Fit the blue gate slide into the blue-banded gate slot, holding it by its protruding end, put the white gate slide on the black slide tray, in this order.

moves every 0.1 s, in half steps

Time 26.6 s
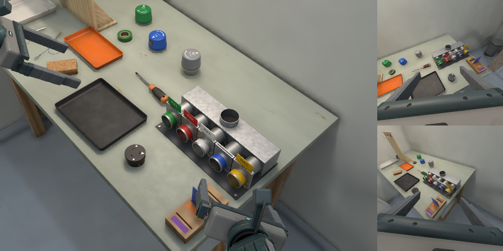C550 R533675354503562579595523478128e566686244 L437661435569566530539500408128e324667429

R499498498 L499498496
B504496500
B513488500
R503500497 B524476500
B533467500
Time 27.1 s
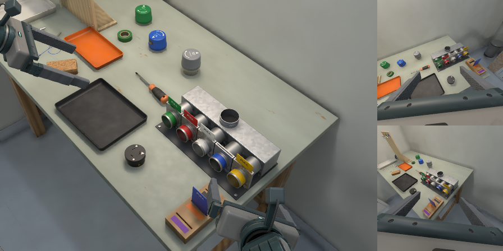C550 R541674354503562579595523478128e572686244 L445662435569566529539500408128e331667428

B537464499
B535466499
B528473500
B516484500
hold
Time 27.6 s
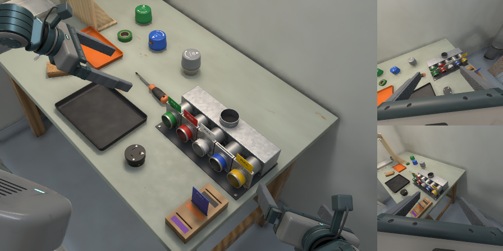C550 R563675352502562579595524478128e594686243 L468662433569566529539500408128e353668427

hold
hold
hold
hold
hold
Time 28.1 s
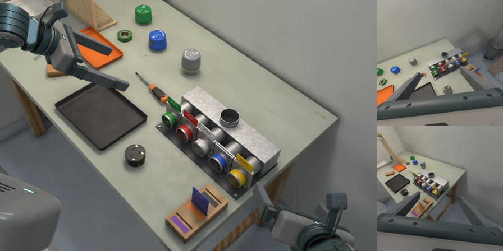C550 R562675352503562579595523478128e594686243 L466662434569566529539500408128e353667427

hold
hold
hold
hold
hold
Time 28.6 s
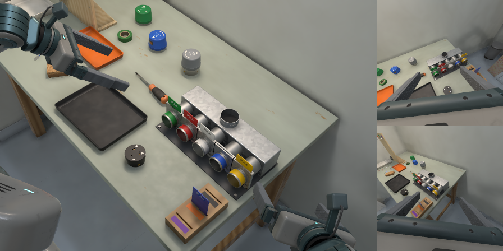C550 R562674352503562579595523478128e594686243 L466661434569566529539500408128e353667427

R509498486 L503520501501506502500
R519498473 L506546504502512506500
R532498457 L513584510502520510500
R540498450 L518614512503528514500
R539498452 L525634509505534517500
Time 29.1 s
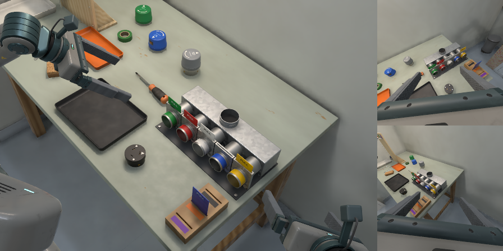C550 R566674346503562579595523478128e593685235 L468674435569569522528503404128e355678427

R532498461 L533642502506540521460
R520498475 L542634487507542523460
L550620474505544524460
L558598457505546524467
L563578443505546524500
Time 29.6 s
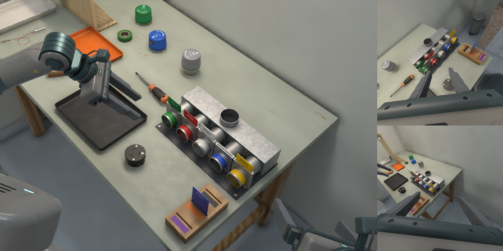C550 R570674343503562579595523478128e592685227 L477699432561579506499508400055e360686427

L572554426505546524500
L578536415505546524500
L584520402507546523500
L589508394507548523500
L591500387507548523500e695490541
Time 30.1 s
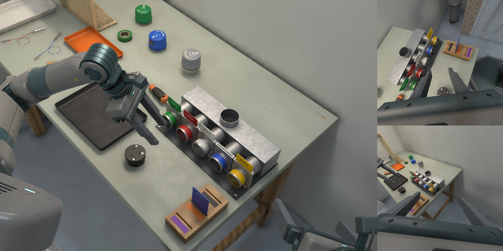C550 R570674343503562579595523478128e592685227 L493706415548588492467509406055e389693436

L592496384505548524500e689464537
L592496384505548524500e680436532
L589500383505548524500e676426520
R497498499 L587514388505546524500e671442503
L582532392504544522500e656448492
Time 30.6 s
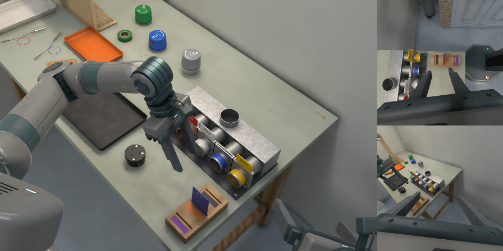C550 R570674342503562579595523478128e592685227 L510706395530594483441505420055e424684442

L568558411505536517500e621476484
L551578433503528514500
L531580458503518507500
L515570477
L504546490500504500500
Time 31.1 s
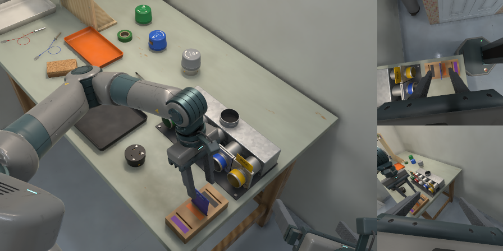C550 R570675342503562579595524478128e592685227 L520719383517597481427500432055e442683439

hold
hold
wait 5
R496498500
R496496500 L496498500
hold
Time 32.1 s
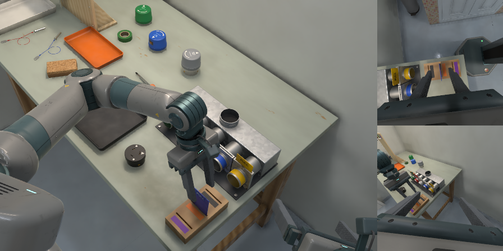C550 R570674342503562579595524478128e592685227 L520722382518597481426500432055e441685438

hold
hold
L498514501500500500475
L498528501
L498540501
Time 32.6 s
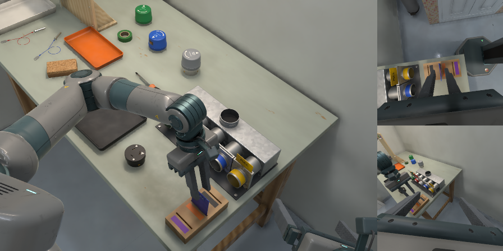C550 R570674342503562579595524478128e592685227 L520725382517597481426500432030e441686438

L498540501500502500500
L497530499
hold
hold
L497500499500500500470
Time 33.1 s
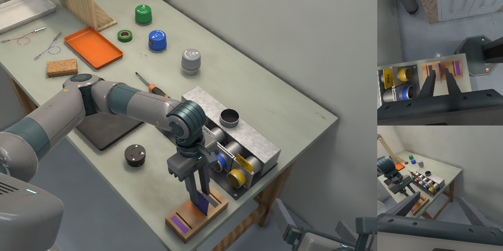C550 R570674343503562579595524478128e592685227 L520729382517597481426500433030e439689437

hold
hold
hold
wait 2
L498478501
L498456501
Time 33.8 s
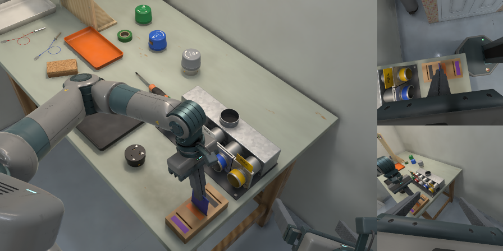C550 R570674343503562579595524478128e592685227 L520728382517597481426500433001e439689437

L499426498
L500404500
L501384508
L506370521e524410516
L517376549e509396522
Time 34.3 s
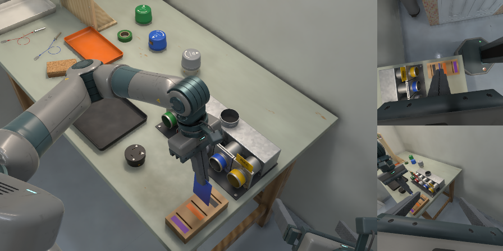C550 R570674342503562579595524478128e592685227 L521709384517597481426500433001e443679439

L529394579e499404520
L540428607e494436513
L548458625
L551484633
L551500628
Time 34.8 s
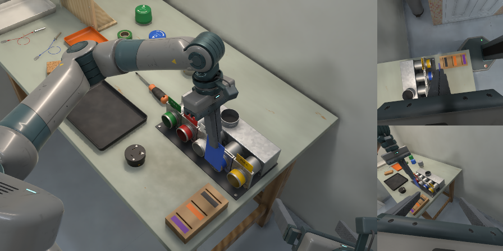C550 R570674343503562579595524478128e592685227 L529697405517597480426499433001e443666442

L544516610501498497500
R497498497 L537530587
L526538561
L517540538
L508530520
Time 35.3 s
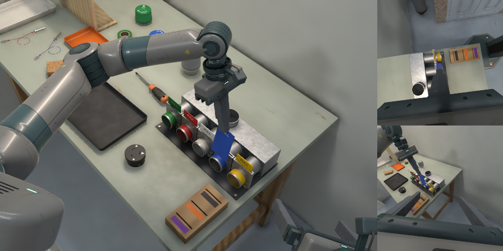C550 R570674342503562579595523478128e592684227 L536702419517596480426499433000e444667441

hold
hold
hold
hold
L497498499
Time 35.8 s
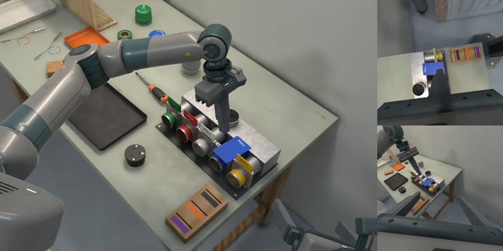C550 R570674342503562579595524478128e592684227 L536705421518597481426500433000e444668441

hold
L497498499500500500540
L497498499500500500540
L497498499500500500540
L497498499500500500540
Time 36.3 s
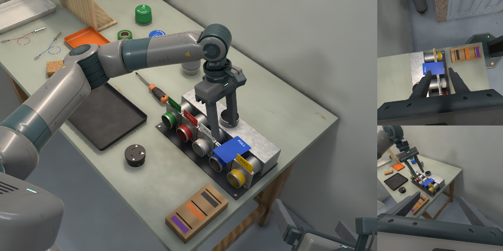C550 R570674342503562579595524478128e592684227 L536705421518597481426500433070e444668441

L497498499500500500531
hold
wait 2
L500500500500494500500
L503502503500484500500
L508506503501472502500
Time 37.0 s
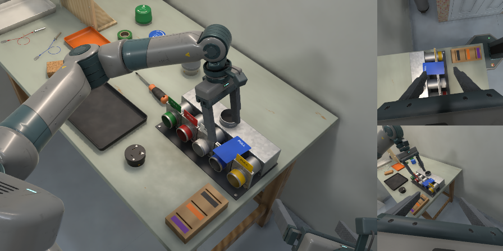C550 R570674342503562579595524478128e592684227 L536705421518597481429500429087e444668441

L510510504500462504500
L513512506500456504500
L513514506500452504500
L514514507500450504500
L513514506501450504500
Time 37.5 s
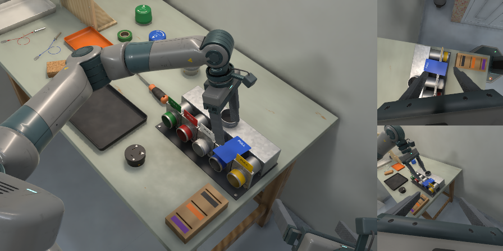C550 R570674342503562579595524478128e592684227 L539708422520597487453498412087e445669441

L512512508501450504500
L511512506501450504500
L512512508500448504500
L512514508500448504500
L512514508500448504500
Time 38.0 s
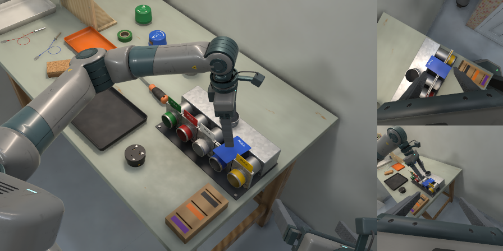C550 R570674342503562579595524478128e592684227 L542710423520598493483497402087e448669440

L512514508501450504500
L513512506501450504500
L511512506501450504500
L511512506500450504500
L511514506500450504500
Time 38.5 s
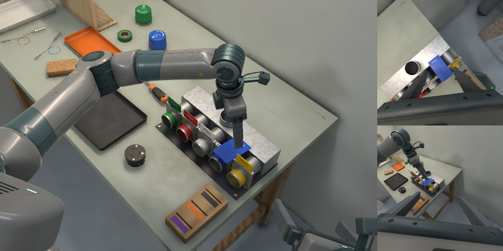C550 R570674342503562579595524478128e592684227 L544713425518598500517497401087e452670438

L511514506500450504500
L511514506501450504500
L509512507502450506500
L509512505501452504500
L509514505501456504500
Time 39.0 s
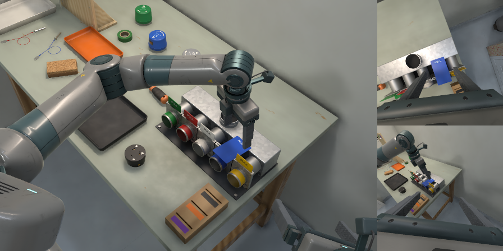C550 R570674342503562579595524478128e592684227 L547716426513599506551499414087e457671436

L506518504501464502500
L503534503501476502500
L501550502501486502500
L498558501
L498552501
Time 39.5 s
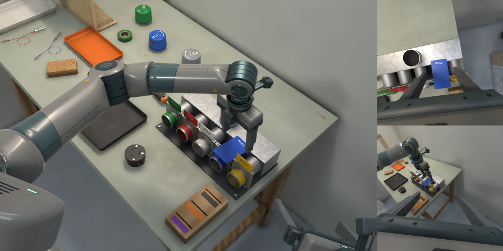C550 R570674342503562579595524478128e592684227 L548725427510599508563500422087e459675434

L498534501
hold
hold
hold
hold
L497508499500500500494
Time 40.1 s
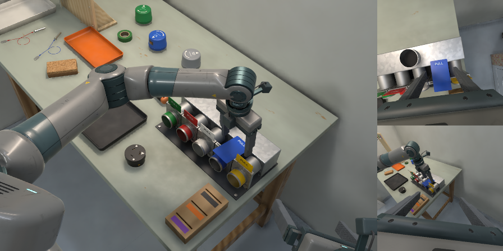C550 R570674342503562579595524478128e592684227 L548728427511599508563500422087e458677434

L497516499
L496524500
L496526500499498498500
L496526500
L496524500
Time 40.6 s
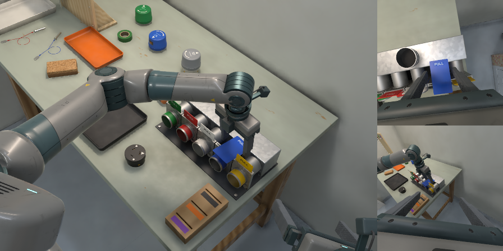C550 R570674342503562579595524478128e592684227 L548733427511599508563500423081e457679434

hold
L497508499
hold
L497500499500500500460
L497498499500500500460
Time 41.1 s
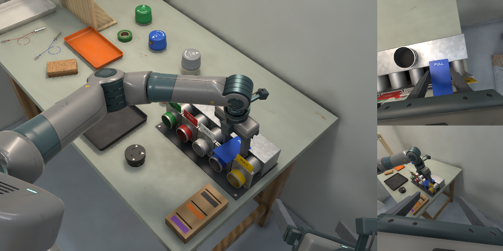C550 R570674342503562579595524478128e592684227 L548735427511599508564499423061e457681434

L497498499500500500460
L497498499500500500490
L497496499500500500490
L496482501500500500490
L494464502
L493434505
L493412503499502498500
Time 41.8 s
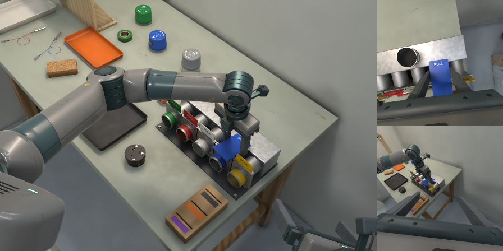C550 R570674342503562579595524478128e592684227 L547731427511599508564499423061e457679434

L493398498500506496500
L496400489501512491500
L496416478503520486500
R496498501500500500460 L497436465505528479500
R494500511498498505460 L498454458504534473500
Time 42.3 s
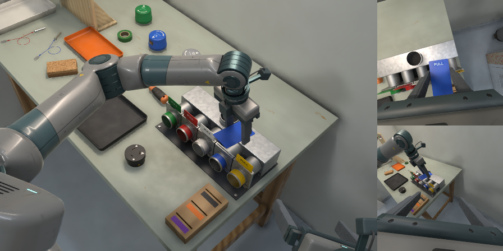C550 R570674342503562579595524478110e592684227 L547714425518598508556497417061e455671437

R489504526494496513460 L498460451505540468500
R484508547491492525460 L497466449505542468500
R478512565485488534470 L498466447504542466500
R475512577484486541500 L498466447504542466500
R472512582483486543500 L498464445506542465500
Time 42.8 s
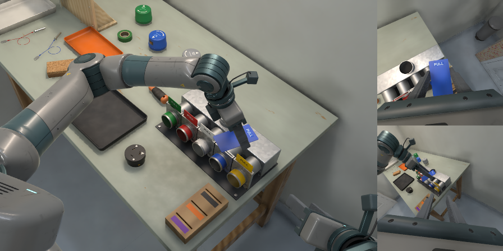C550 R567676351488566574591537481040e594686239 L547707415540591504531490405061e445674440

R473512584484486545500 L496464446506542465500
R473512584484486545500 L495464444506542467500
R473512584484486545500 L496464441506542467500
R473510584484484545500 L496464441505542468500
R472510582482484546500 L496462441504542466500
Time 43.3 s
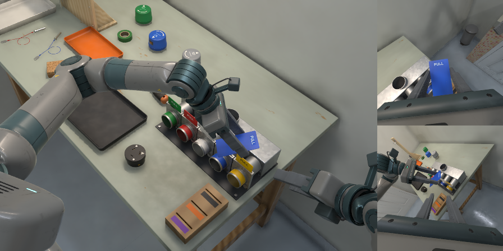C550 R563679367460566564577562484040e593688259 L547700405559580494501492400061e436678442

R472510582484486545500 L494462442504542466500
R475508577485488543500 L494464447506540467500
R476506570485488538500 L493466449505536470500
R481504555488490530500 L495472459503530475500
R488502539492494523500 L496480467502522482500
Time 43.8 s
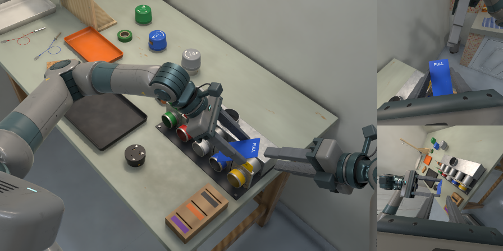C550 R558681382437558552559579483040e589689278 L546694395571567479474497403061e428682442

R492500523
L497492488
hold
R500498500500500500500
hold
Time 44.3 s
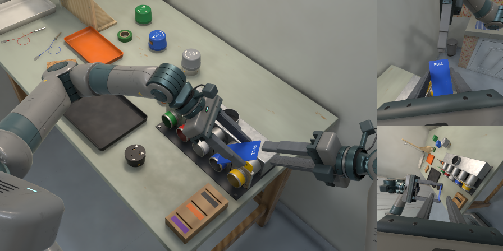C550 R557681385433555550554582482040e588690282 L546693393573564476469499405061e427683442

L499498498
hold
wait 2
R499498496 L500498496
R500498496
hold
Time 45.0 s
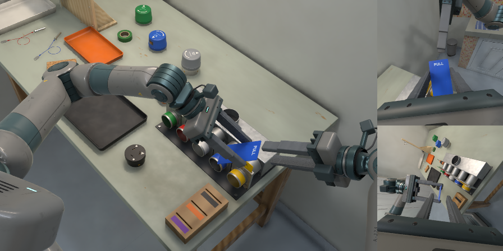C550 R557681385433555550554582482040e588689282 L546693393573564476469499405061e427683442

hold
hold
hold
R487506505500500500490
R477516513501498502500
R466526522
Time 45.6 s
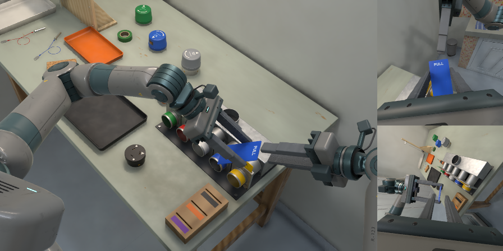C550 R556682386433555549554582482030e587690282 L546693392573564476469499405061e427683442

R461530526501498504500
R463528526
R468524521
R480516514 L499496496502502499500
hold
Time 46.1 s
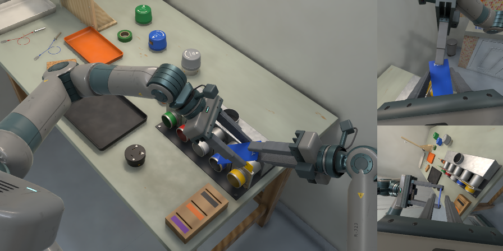C550 R550688391432554549553583483030e585694285 L546693392573564475469499405061e427683442

hold
R497498499500498500470 L499498498500500500500
hold
hold
hold
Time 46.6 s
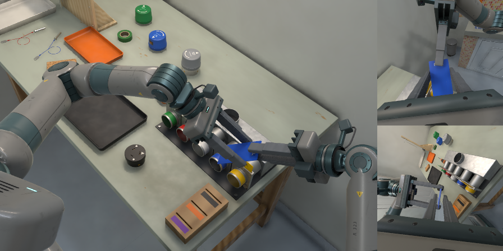C550 R550688391431554549553583483019e584694286 L546693392572564475468499405061e427683442

hold
hold
R499500496502500499500
hold
hold
hold
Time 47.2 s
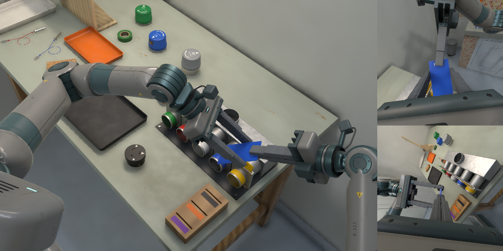C550 R550688391431554549553583483001e584694286 L546693392573564476468500405061e427683442

L499496496498500501525
hold
hold
L499500498500500500500
L496496500
L482484503
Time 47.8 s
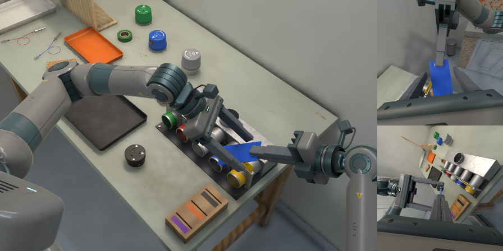C550 R550688391431554549553583484001e584694286 L546693392572564475468499405086e427683442

R497496499 L464470512
R494498502500496496500 L438458533503504503500
R490502508502490488500 L418458559505510507500
R483506517505480479500 L408472588509520512500
R479510523506472472500 L407492608511526517460
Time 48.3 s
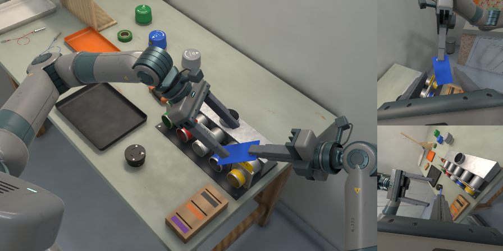C550 R549688392432557546558580487001e584693288 L535687400570567474465500406086e416677444

R477512529508466467500 L411508622513532521460
R476514531509464462500 L412514625515534522467
R478514530509464462500 L413516627515534522500
R476512531509464462500 L411516628515534522500
R478512530509464462500 L411516628515534522500
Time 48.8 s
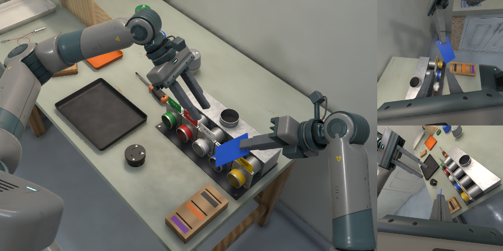C550 R544691399437570534576565506001e582684300 L518689425553578467445502416036e405671445

R478512530509464462500 L411518628515534522500
R478512530509464462500 L417516621515532522500
R478512532509464462500 L424516612514528520500
R480512532508464460500 L439512589513522516500
R481510533510464461500 L455508565510516513500
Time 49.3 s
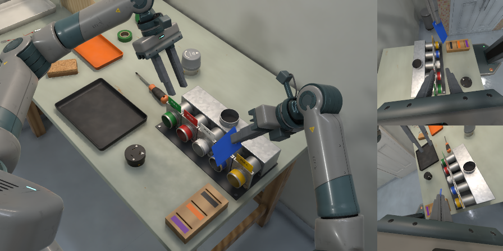C550 R540694406450583524585543529001e577675312 L502693448536586465429501430036e404667446

R479510534510464460500 L472504537507510508500
R481510533509464462500
R479508534509464462500e459468555
R481510533509464462500e461466552
R481508533509464462500e461468548
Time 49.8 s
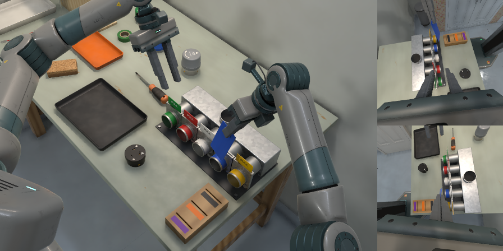C550 R536697413467592519583518552001e570668322 L499693453532588466426500433036e405666446

R485510532508466465500 L501498497
R492516529506472472500
R500526528505480479500
R509534522504488488500
R514536518
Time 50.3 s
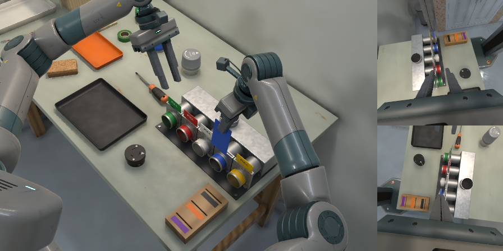C550 R535701419481597518574502567001e565664328 L499693453531589466426500433036e405666446

R511526511
hold
hold
hold
hold
R501498497
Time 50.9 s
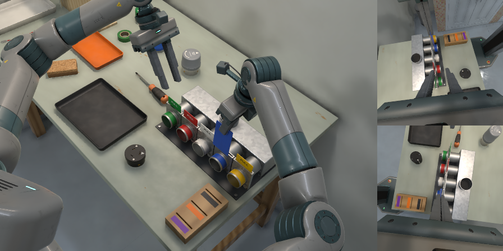C550 R536705421482597519574501568001e564665328 L499693453531589466426500433036e405666446

R504500499
R507500502
R510502504501500497500
R511502506
R511502506
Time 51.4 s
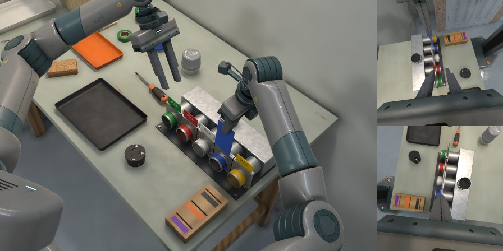C550 R538706422483597519574500568001e564665329 L499693453531589466426500433036e405666446

R513502506
R513502506
R510502504
R508504503
R504506500
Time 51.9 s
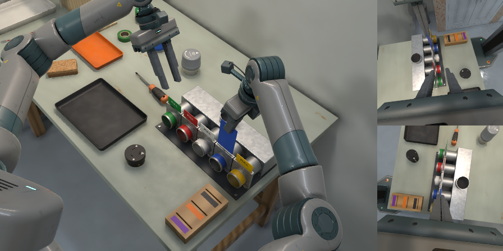C550 R540706424483597519574500568001e563665330 L499693453531589466426500433036e405666446

R504508499
R500510496
R500512496
R499512496
R499512496
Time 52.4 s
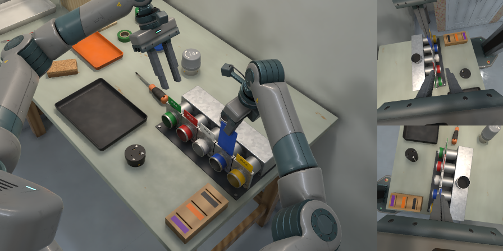C550 R540709424483597519574500568001e563666329 L499693453531589466426500433036e405666446

R499514498
R499514498
hold
hold
hold
hold
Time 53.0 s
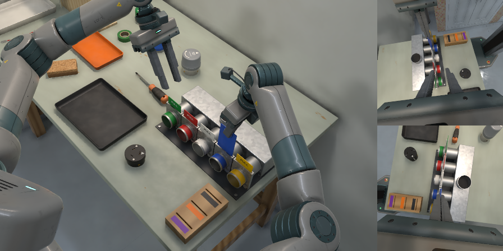C550 R540711424483597519574500568001e563667329 L499693453531589466426500433036e405666446

R501514497
R501530497
R500550496
R500558496
R500562496
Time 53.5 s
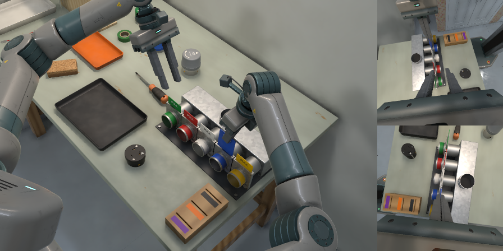C550 R540719424483597519574500568001e563671328 L499693453531589466426500433036e405666446

R499560498
R499550498
R499540498
R499526498
R501520497
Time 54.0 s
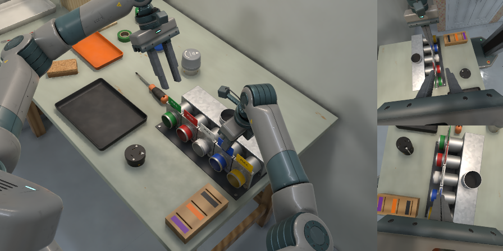C550 R540728424483597519574500568001e563676327 L499693453531589466426500433036e405666446

R501512497
hold
hold
R501506497500500500529
hold
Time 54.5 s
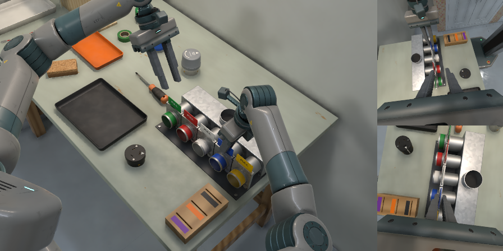C550 R540729424483597519574500567027e563677327 L499693453531589466426500433036e405666446

hold
hold
hold
hold
hold
hold
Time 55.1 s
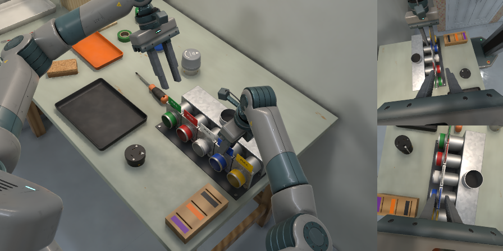C550 R540730424483597519574500568029e563677327 L499693453531589466426500433036e405666446

R499476496 L517504489
R500450494500500500540e498480507 L536512477
R505418479500500500540e513464499 L567524458501500502500
R512400459500500500540e528460484 L590534445
R524404426500500500517e551472456 L606546436
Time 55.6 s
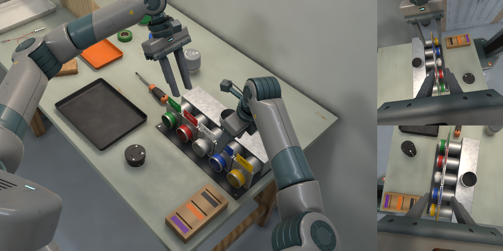C550 R541718421483597519574499567079e565673326 L509697448531589466426500433036e411667446

R536418395 L608558436
R541436372 L592572444
R546446361 L575582455
R546452355 L550594469
R546456355e578482381 L532598479
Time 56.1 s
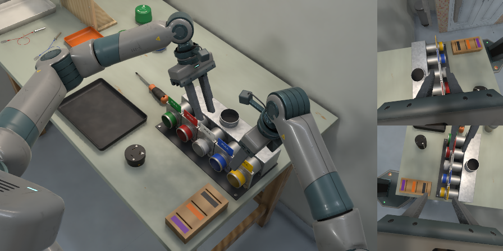C550 R548707400484597520574499567079e580671309 L524711439530589466426499433036e424675444

R545456353e575472374 L516594487
R545456353499500503500 L508582493
R543458360 L502566495
R542462372e549462384 L500548496
R532470397e536462406 L499530498
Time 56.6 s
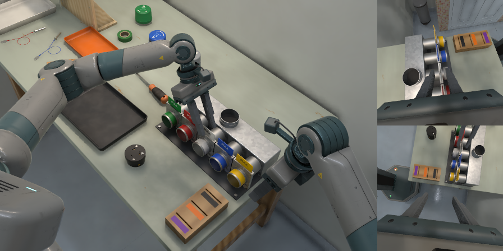C550 R558698371483596520574498567079e593667285 L527727438531589466426500433036e424682442

R524478424e526468425
R513486452
hold
L499500498
hold
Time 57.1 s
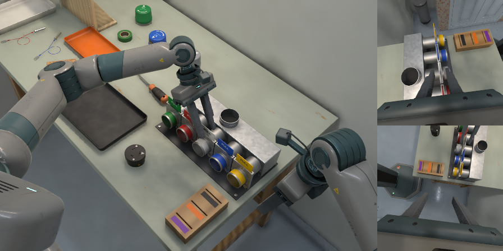C550 R560696364483597520574499567079e596662275 L527729438531589466426500433036e424683442

hold
hold
L499496496500500500464
hold
hold
hold
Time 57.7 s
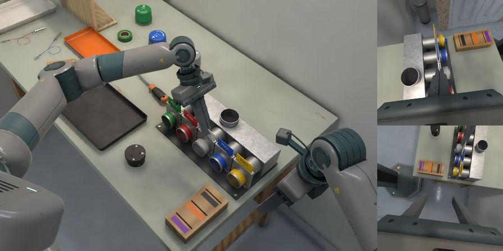C550 R560696364483597519574500567079e596662275 L527729438531589466426500433001e424683442

L499494498
L499476498
L499454498
L499428498
L499410498
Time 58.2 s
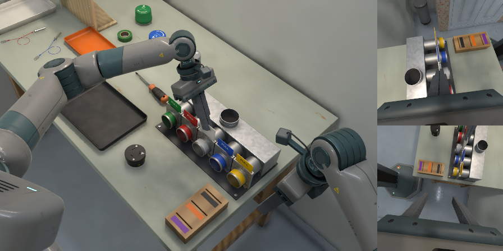C550 R560696364483597519574500567079e596662275 L527724438531589466426500433001e424681443

L499400498
L499394498
L492388501502498499500
L481382506505498496500
L452396515510496492500
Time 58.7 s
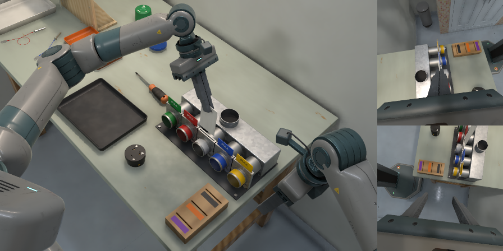C550 R561696364483597519574500567079e596662275 L525702439532589468427501432001e426672445

L424420526516492487500
L396458537521488483500
L378488544526486479500
L367510549528486478500e308496484
L362518548530486477500
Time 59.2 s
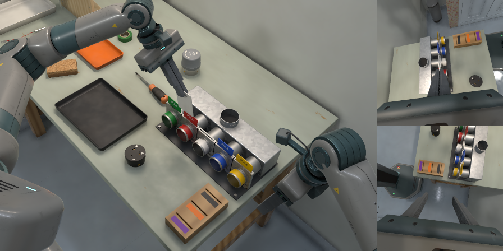C550 R560696364483597519574500567079e596662275 L505696447545588485434521428001e400668445

L360520549530486477500
L361522546530486477500
L360520549532486477500
L360520549532486477500
L360518549532486477500
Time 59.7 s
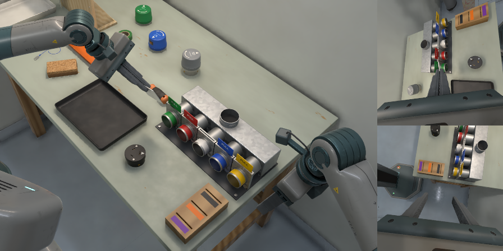C550 R560696364483597519574500567079e596662275 L478701457559581508447546429001e360660433

L360518549530486477500
L361518546530486477500e371378388
L361522546530486477500
L366534547530486477500
L373548544528488478500
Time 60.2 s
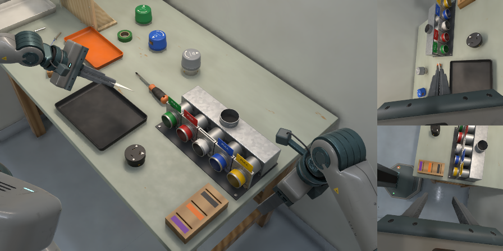C550 R560696364483597520574500567079e596662275 L452706467568567529461567436001e334637411

L392564537523488482500
L415576530518490486500
L440586517513494490500
L461590509509496494500
L477582503
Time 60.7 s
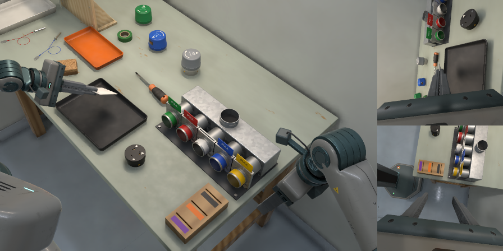C550 R560696364483597519574500567079e596662275 L438720472572558539470576442001e329637404

L489566500
L497542499
hold
hold
L499500496
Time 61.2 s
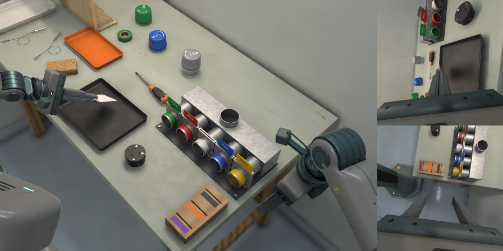C550 R560696364483597519574500567079e596662275 L436729472572557539471576442001e327646405

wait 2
L499508498
L498522501502500499500
L496534501
L494540502
L494538502
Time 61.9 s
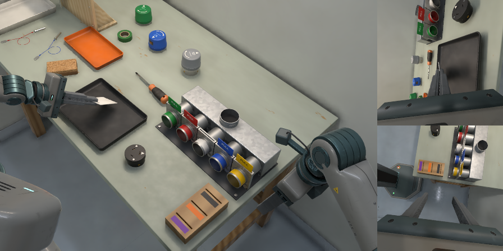C550 R560696364483597519574500567079e596662275 L436733472572557540471576442001e328650405

L496532501
L497522499
L499510498502500499523
hold
hold
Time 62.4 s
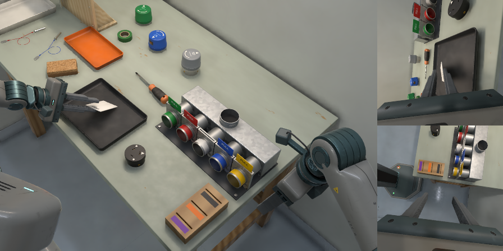C550 R560696364483597519574500567079e596662275 L435739473572557540471577443024e328654405

L499498498500500500500
L499500496
L497512493
L496526489
L495540487
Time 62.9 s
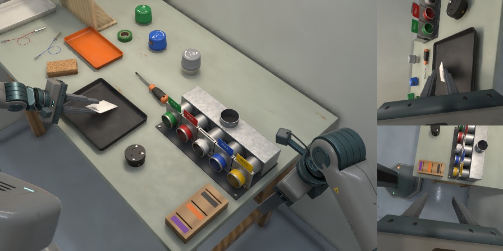C550 R560696364483597519574500567079e596662275 L435740473572557540471577443024e328656405

L494544485
L492536480
L486522471
L481510462
L479498457
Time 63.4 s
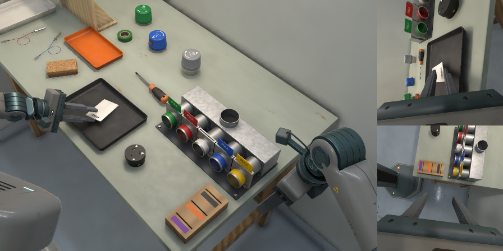C550 R560696364483597519574500567079e596662275 L433747469572557540471577443024e325662401

L478476455
L478452455500500500536
L476420449
L473394442
L472384440
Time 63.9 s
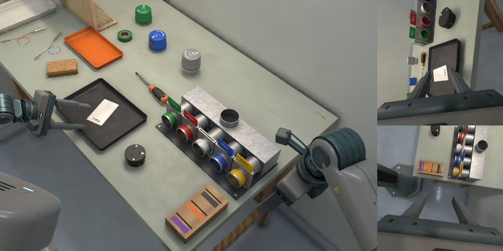C550 R560696364483597519574500567079e596662275 L428738460572557540471577443060e319655392

L473386442
L480406454
L486430465
L492458480
hold
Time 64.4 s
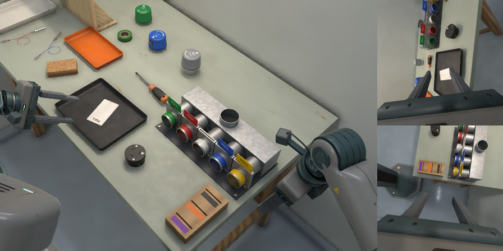C550 R560696364483597519574500567079e596662275 L424722452572557540471577443060e316638384

L498490494
hold
hold
hold
hold
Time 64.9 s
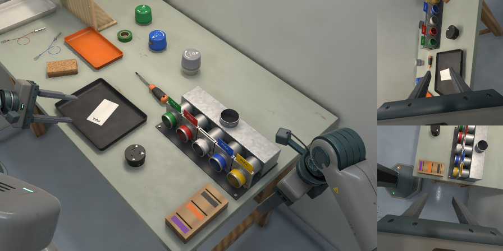C550 R560696364483597519574500567079e596662275 L424720451572557540471577443060e316636383

hold
hold
hold
hold
hold
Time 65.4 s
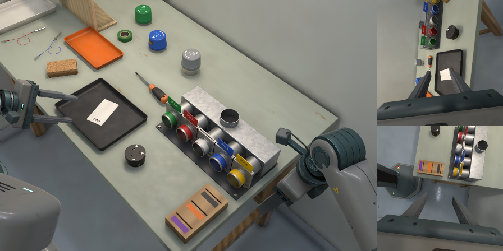C550 R560696364483597519574500567079e596662275 L424720451572557540471577443060e316636383

done
